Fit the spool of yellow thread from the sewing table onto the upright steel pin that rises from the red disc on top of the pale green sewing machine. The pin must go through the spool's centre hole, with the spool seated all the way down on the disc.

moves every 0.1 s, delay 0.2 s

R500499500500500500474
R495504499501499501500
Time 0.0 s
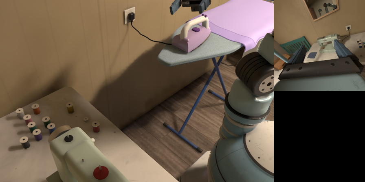C540 R541591469453507412415524548094e654532476

R488511498503498502500
R480519498506495504500
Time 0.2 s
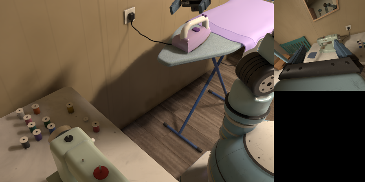C540 R540591469453507412415523547086e652531476

R475524497510492507500
R472527497512490508500
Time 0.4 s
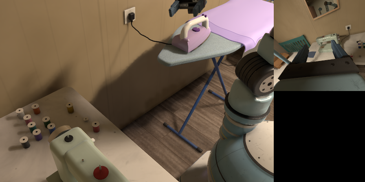C540 R537595469456509411413519545068e642528474

R475526497513490508500
R475525497513490509500
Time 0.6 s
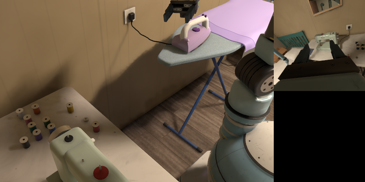C540 R530601468461515409409510540068e626526470

R476524497513490509500
R475525498514489509500
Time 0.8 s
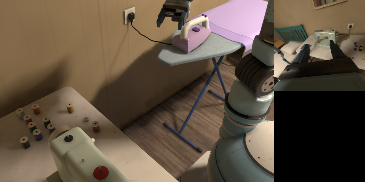C540 R525607468467522408406500534068e611526465

R476525499514489509500
R475526498513490509500e452511481
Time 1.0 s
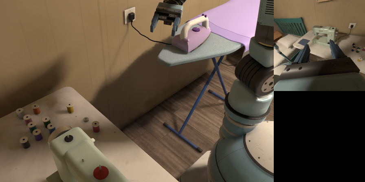C540 R520613468473529408404491526068e599527460

R475525498513490509500e457511482
R475525498513490509500
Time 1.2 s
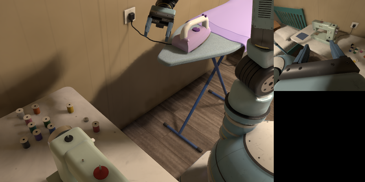C540 R514618467478536410403482517068e588529456

R475525499513490509500
R475525499514490509500
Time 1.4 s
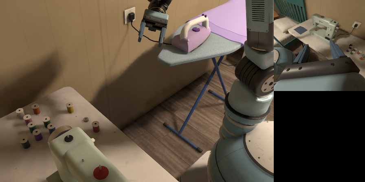C540 R509624467482544412404475507068e580532453

R475525499514490509500
R475524499513490509500e474512486
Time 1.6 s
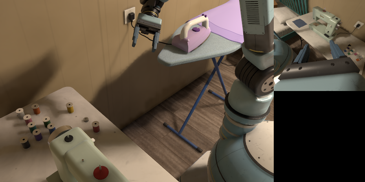C540 R503630467485551415405468497068e573534451

R474525500513490509500
R474525499514490509500
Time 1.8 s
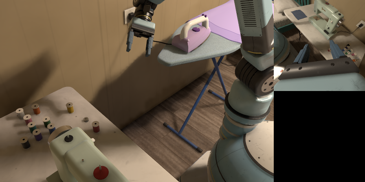C540 R498635467488558420408463486068e567537448

R474524500514490509500
R474524499513490509500
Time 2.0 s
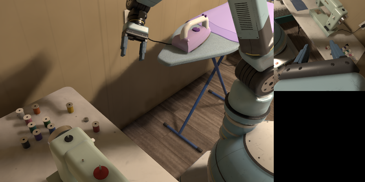C540 R492641467490565425412459475068e562539445

R474524500513490509500e480513486
R475524500514490509500e481514484
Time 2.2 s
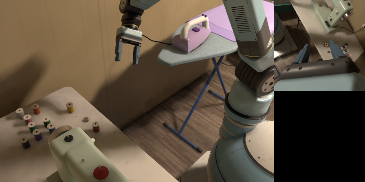C540 R486646467491572431418456465068e558542443

R474524500514490509500
R474524500513490509500
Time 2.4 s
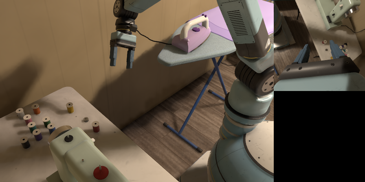C540 R481652467491578438424455454068e554545440

R473524500513490509500
R473524501514491509500
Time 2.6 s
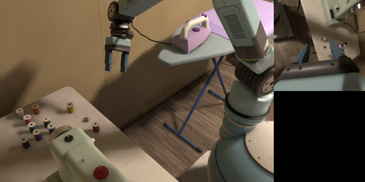C540 R475657467491583445431455444068e550548437

R473523500514490509500e485515484
R473523500513490509500e485516483
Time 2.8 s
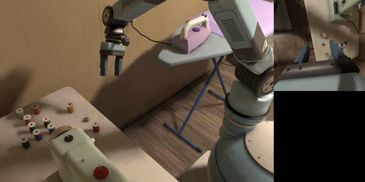C540 R469663467489587453438457435068e547551434

R473524500513490510500e486516485
R473523501513490510500e487515486
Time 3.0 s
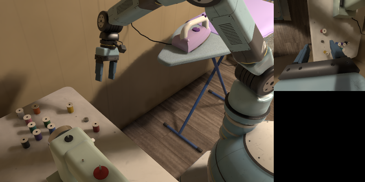C540 R463668467487591461446460426068e543554431

R472522500514490509500
R472523501514490509500
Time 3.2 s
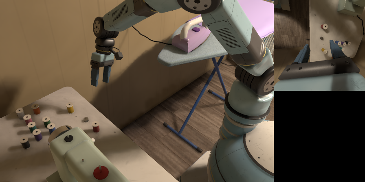C540 R457673467483593468455464418068e540558428

R473523501514490509500
R473522501513490510500
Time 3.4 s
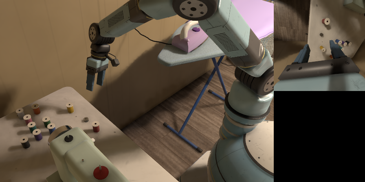C540 R451679468479595476464470412068e537561425

R472522500513490510500e487518488
R472522501513490509500
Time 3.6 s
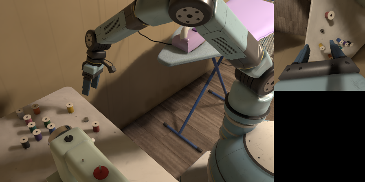C540 R445684468474595484473477407068e535565423

R472523499514490509500
R472521500512491509500
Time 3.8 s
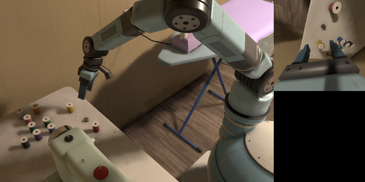C540 R439689468469595491481484403068e531569421

R473521499510492507500
R477517500508495505500
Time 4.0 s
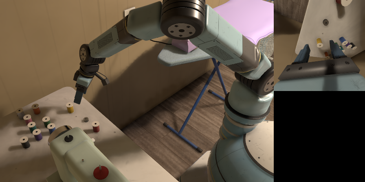C540 R433694468463593497489493401068e529573420

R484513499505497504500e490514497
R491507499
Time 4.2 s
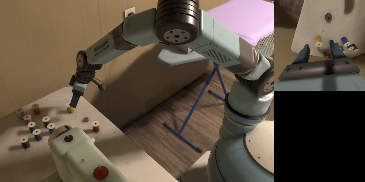C540 R428698468460592501493498400068e526577419

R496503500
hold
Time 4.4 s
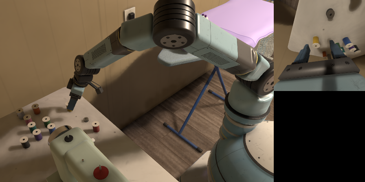C540 R425700468458591502495500400068e524579419

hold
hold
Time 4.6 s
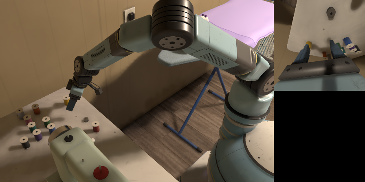C540 R425701468458591502495500400068e524579419

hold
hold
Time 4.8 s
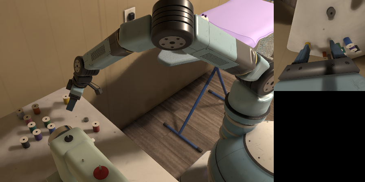C540 R425701468458591502494500400068e524579419

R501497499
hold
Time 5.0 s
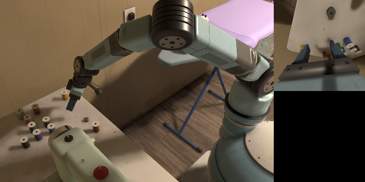C540 R425701468458591502494500400068e524579419

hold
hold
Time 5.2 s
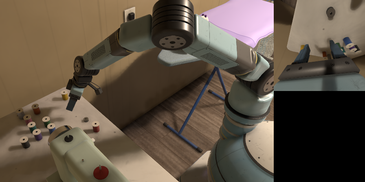C540 R425700468458591502494500400068e524579419

R497497510
R492494520
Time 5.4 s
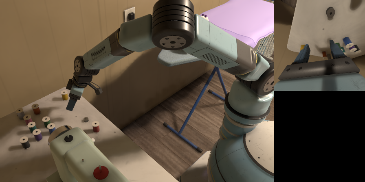C540 R425700468458591502494500400068e524579419

R487494531
R484495536500500501500e486510520
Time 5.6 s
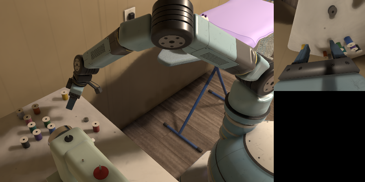C540 R424699472458591502495500400068e523579421

R483498535
R485501528500501501500
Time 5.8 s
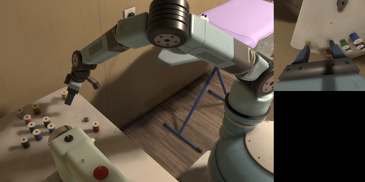C540 R420699480458591502494500400068e520581426

R488503522
R491503514
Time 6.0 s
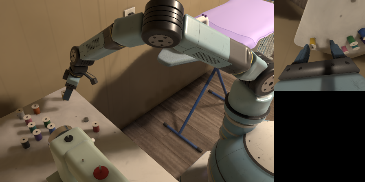C540 R417699486457590502494500400068e517584430

R495502506
R499500502
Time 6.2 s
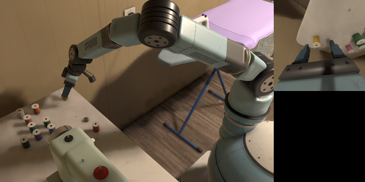C540 R415700489457590503494500400068e515586432

hold
hold
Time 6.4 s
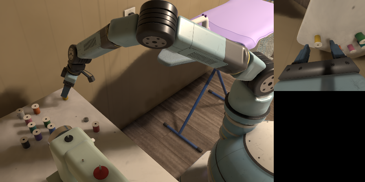C540 R414701490457590503494500400068e514587433

R496504502
R492509505
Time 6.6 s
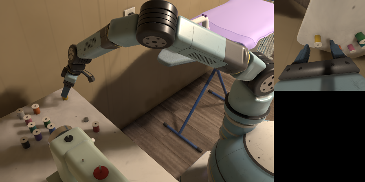C540 R414701490457590503494500400068e514587433

R491513506e490515504
R492513504e491515502
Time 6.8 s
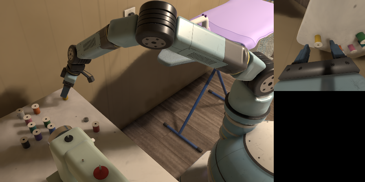C540 R412703491457590503494500400068e513589434

R493512502501500501500
R495509501
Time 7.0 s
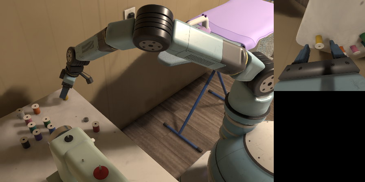C540 R411706492457590503494500400068e511592435

R497504500
hold
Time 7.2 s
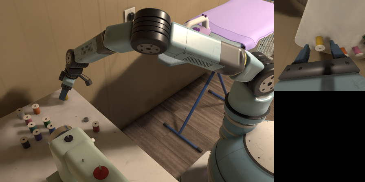C540 R409708492457590503494501400068e510594435

hold
R500499500500500500460
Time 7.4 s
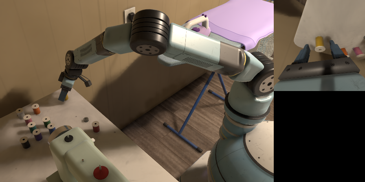C540 R409709492457590503494501400068e509595435

R500499500500500500460
R500499499500500500460
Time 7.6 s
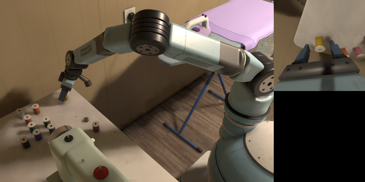C540 R409709492457590503494501400068e509595435

R501498499500500500460
R501498500500500500460
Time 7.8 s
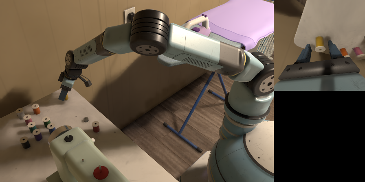C540 R409709492457590503494501400049e509595435

R500498500500500500460
hold
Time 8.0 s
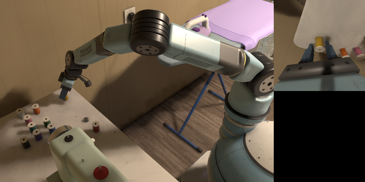C540 R409709492457590503494501400031e509595435

hold
hold
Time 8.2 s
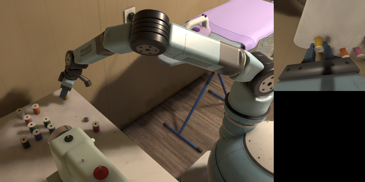C540 R409709492457590503494501400030e509595435

R501499500e502492512
Re503485524
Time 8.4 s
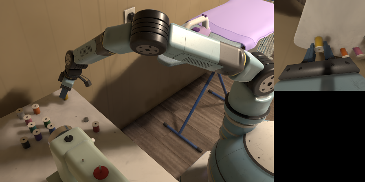C540 R409709492457590503494501400030e509595435

Re504483529
Re504485529
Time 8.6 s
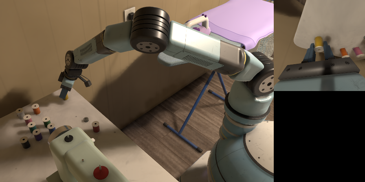C540 R409709493457590504493501400030e510592440

Re504487528
Re504489527
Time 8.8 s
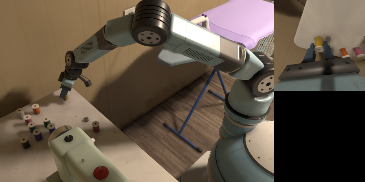C540 R409709493457590503493501400030e511588446

Re504491526
Re504493525
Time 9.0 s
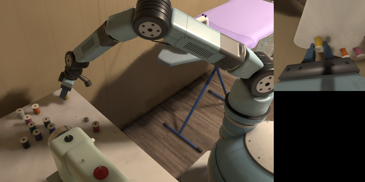C540 R409709492457590503493501400030e512586452

Re504494523
Re503495522
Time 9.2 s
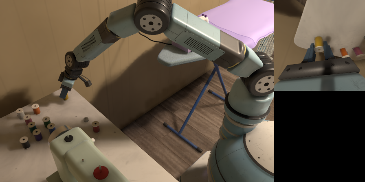C540 R409709492457590503493501400030e513584457

R501497498e504495520
R505492492e507490510
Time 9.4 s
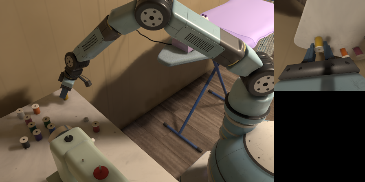C540 R409709492457590503494501400030e514583462

R510484484
R516475475
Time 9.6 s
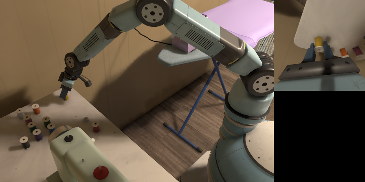C540 R410708491457590503494501400030e515581464

R520470468
R522466464
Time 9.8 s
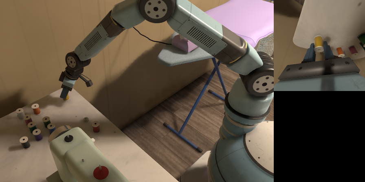C540 R413703486457590503494500400030e518576461

R523466462
R524465462
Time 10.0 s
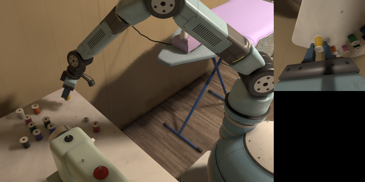C540 R418697479456590503494501400030e524570455

R523465461
R523465461
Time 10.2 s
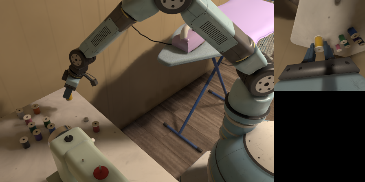C540 R423689470456590503493500400030e530563449

R522466461
R522466460
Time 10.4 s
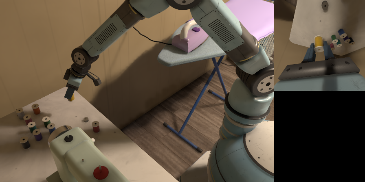C540 R427682462456590503494500400030e536558443

R522466460e533481470
R522466460e534483471
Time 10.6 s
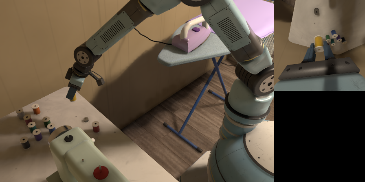C540 R432675454457590503494500400030e543553437

R522467460e534484474
R521468459e534486477
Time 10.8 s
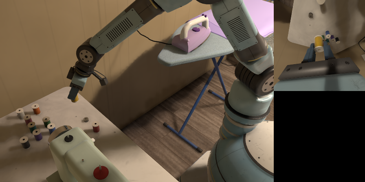C540 R437668445457590503494500400030e551549430

R521468458e534487480
R521468458500497500500e533487485
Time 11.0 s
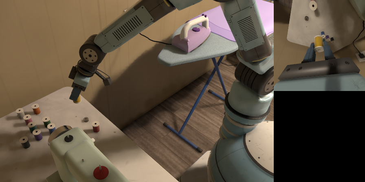C540 R441661436457590503494500400030e558546426

R521468458500494500500
R520470456500492500500
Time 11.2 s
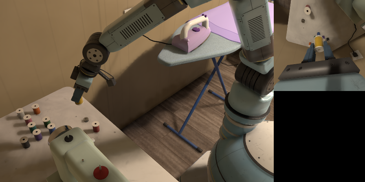C540 R446655427456590503495501400030e566543422

R520471455500490500500
R520472454500489500500
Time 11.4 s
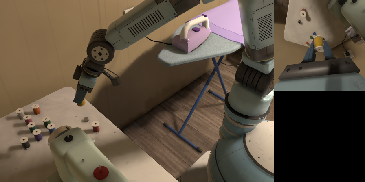C540 R450648418456590500501501400030e572540421

R520473454499488500500
R519474452499488499500
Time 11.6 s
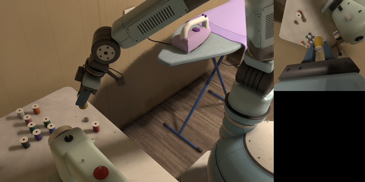C540 R454642408456590497509501400030e578538422

R519475452500488499500
R518478450500488500500e515497496
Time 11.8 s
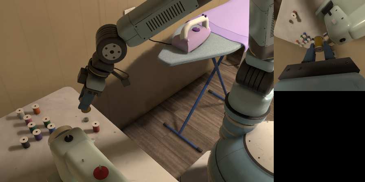C540 R459637398457590492518500402030e582536423

R518480449500489500500
R518483447500489500500
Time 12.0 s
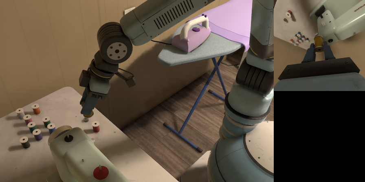C540 R462632388458590489527500404030e585535423

R517485448499489500500
R516489449499489500500
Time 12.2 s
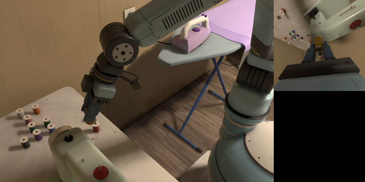C540 R466629376459590486534500406030e587535421

R515493450500489500500
R513497455500490500500
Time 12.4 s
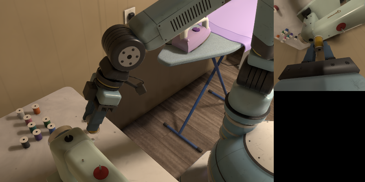C540 R469626366461590482542500409030e588535420

R510499463499493500500
R506500473499496500500
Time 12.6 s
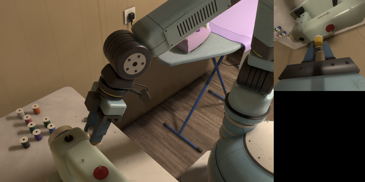C540 R472626356462590479549500413030e587536417

R504500481500497500500e500504490
R502501491
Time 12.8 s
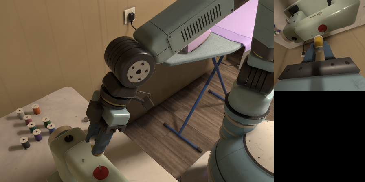C540 R474626349463590477551500414030e587537415

R501500497
hold
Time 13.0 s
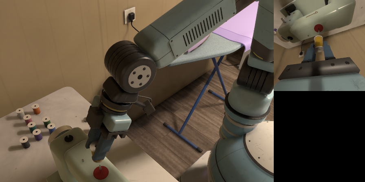C540 R474627347463590477553500415030e587538413

R500499500
hold
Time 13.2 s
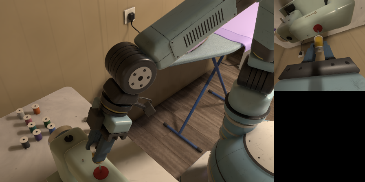C540 R474627347463590477553500415030e587538413

hold
R501505499
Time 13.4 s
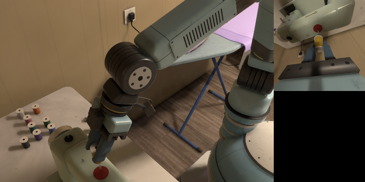C540 R474627347463590477553500415030e587538413

R501511498
R500514498
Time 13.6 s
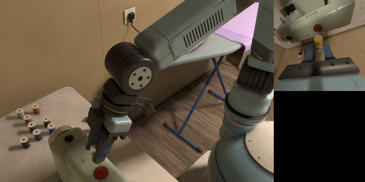C540 R474627347463590477553500415030e587538413

R501514500
R501514500
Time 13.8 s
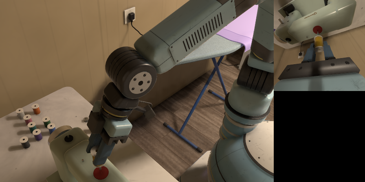C540 R474631346463590477553500415030e586539412

R500514500
R500514500
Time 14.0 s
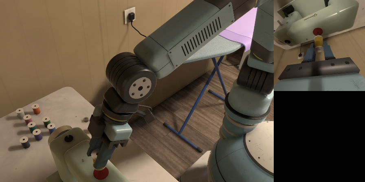C540 R475634347463590477553500415030e585539412

R500513500
R501511500
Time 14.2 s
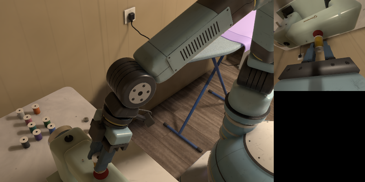C540 R474637347463590477553500415030e584540411

R500508500
R500504500
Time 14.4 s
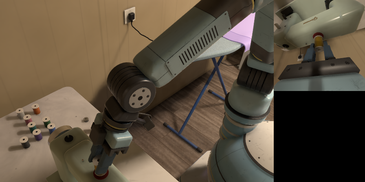C540 R474640347463590477553500415030e583540410

hold
hold
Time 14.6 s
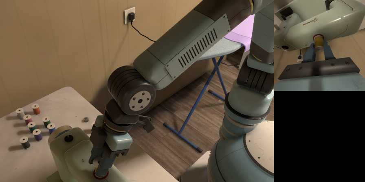C540 R474641347463590477553500415030e583540410

R501500500500500500528
hold
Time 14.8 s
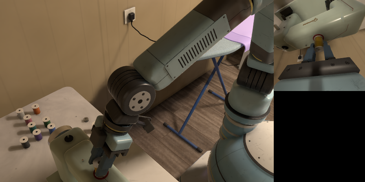C540 R474641347463590477553500415030e583540410

hold
hold
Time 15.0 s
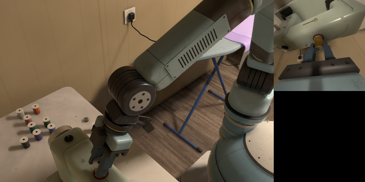C540 R474641347463590477553500415031e583540410

hold
hold
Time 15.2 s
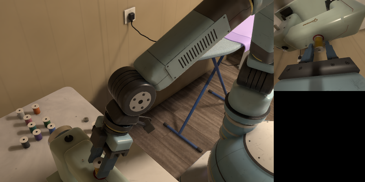C540 R475641347463590477553500415049e583540410

hold
hold
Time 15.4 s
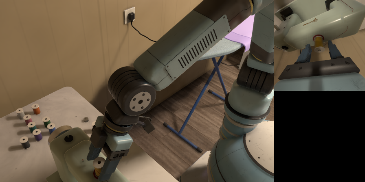C540 R475641347463590477553500415058e583540410

R502495501
R505487503
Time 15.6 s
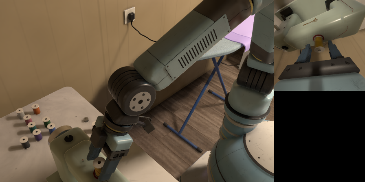C540 R475641347463590477553500415058e583540410

R509476505
R512466507
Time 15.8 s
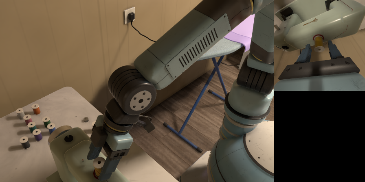C540 R475639347463590477553500415058e584540411

R514461508e520488517
R513459509
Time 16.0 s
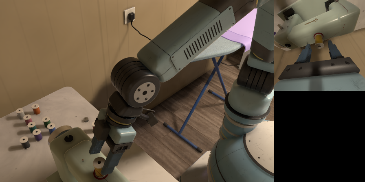C540 R478632349463590477553500415058e588537415

R512462507
R510468506
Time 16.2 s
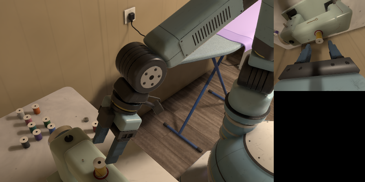C540 R481624350463590477553500415058e592535419

R508475503
R505481503
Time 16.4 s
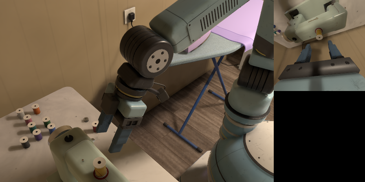C540 R483617352463590477553500415058e595533422

R503488502
R502494501
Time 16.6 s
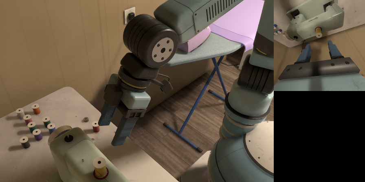C540 R484613353463590477553500415058e596532424

hold
R500499500
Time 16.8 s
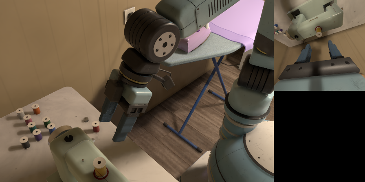C540 R485612353463590477553500415058e597532425

hold
hold
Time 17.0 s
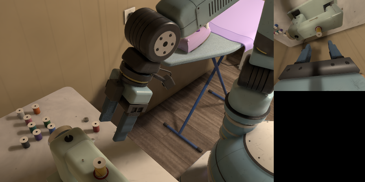C540 R485612353463590477553500415058e597532425

hold
hold
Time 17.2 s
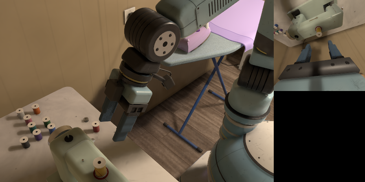C540 R485612353463590477553500415058e596532425

hold
hold
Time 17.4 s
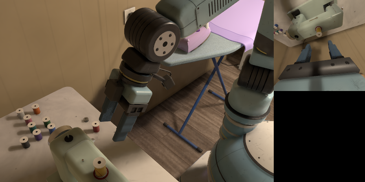C540 R485612353463590477553500415058e596532425

hold
hold
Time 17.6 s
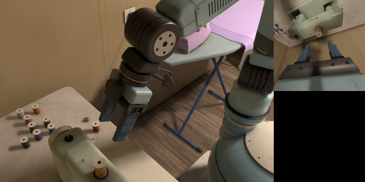C540 R485612353463590477553500415058e596532425

hold
hold
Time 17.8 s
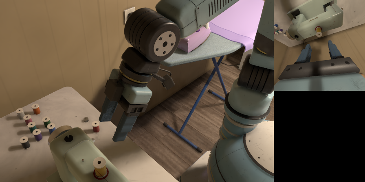C540 R485612353463590477553500415058e596532425

hold
hold
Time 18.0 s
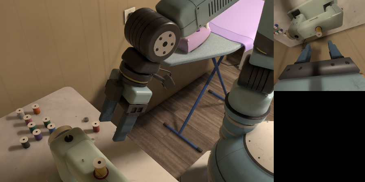C540 R485612353463590477553500415058e596532425

hold
hold
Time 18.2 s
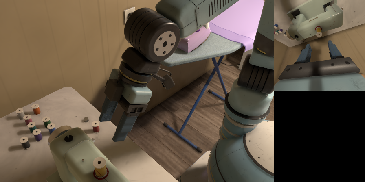C540 R485612353463590477553500415058e596532425

hold
hold
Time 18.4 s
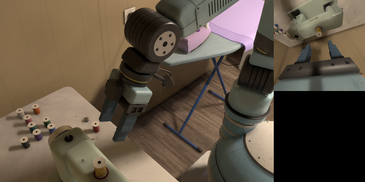C540 R485612353463590477553500415058e596532425

done
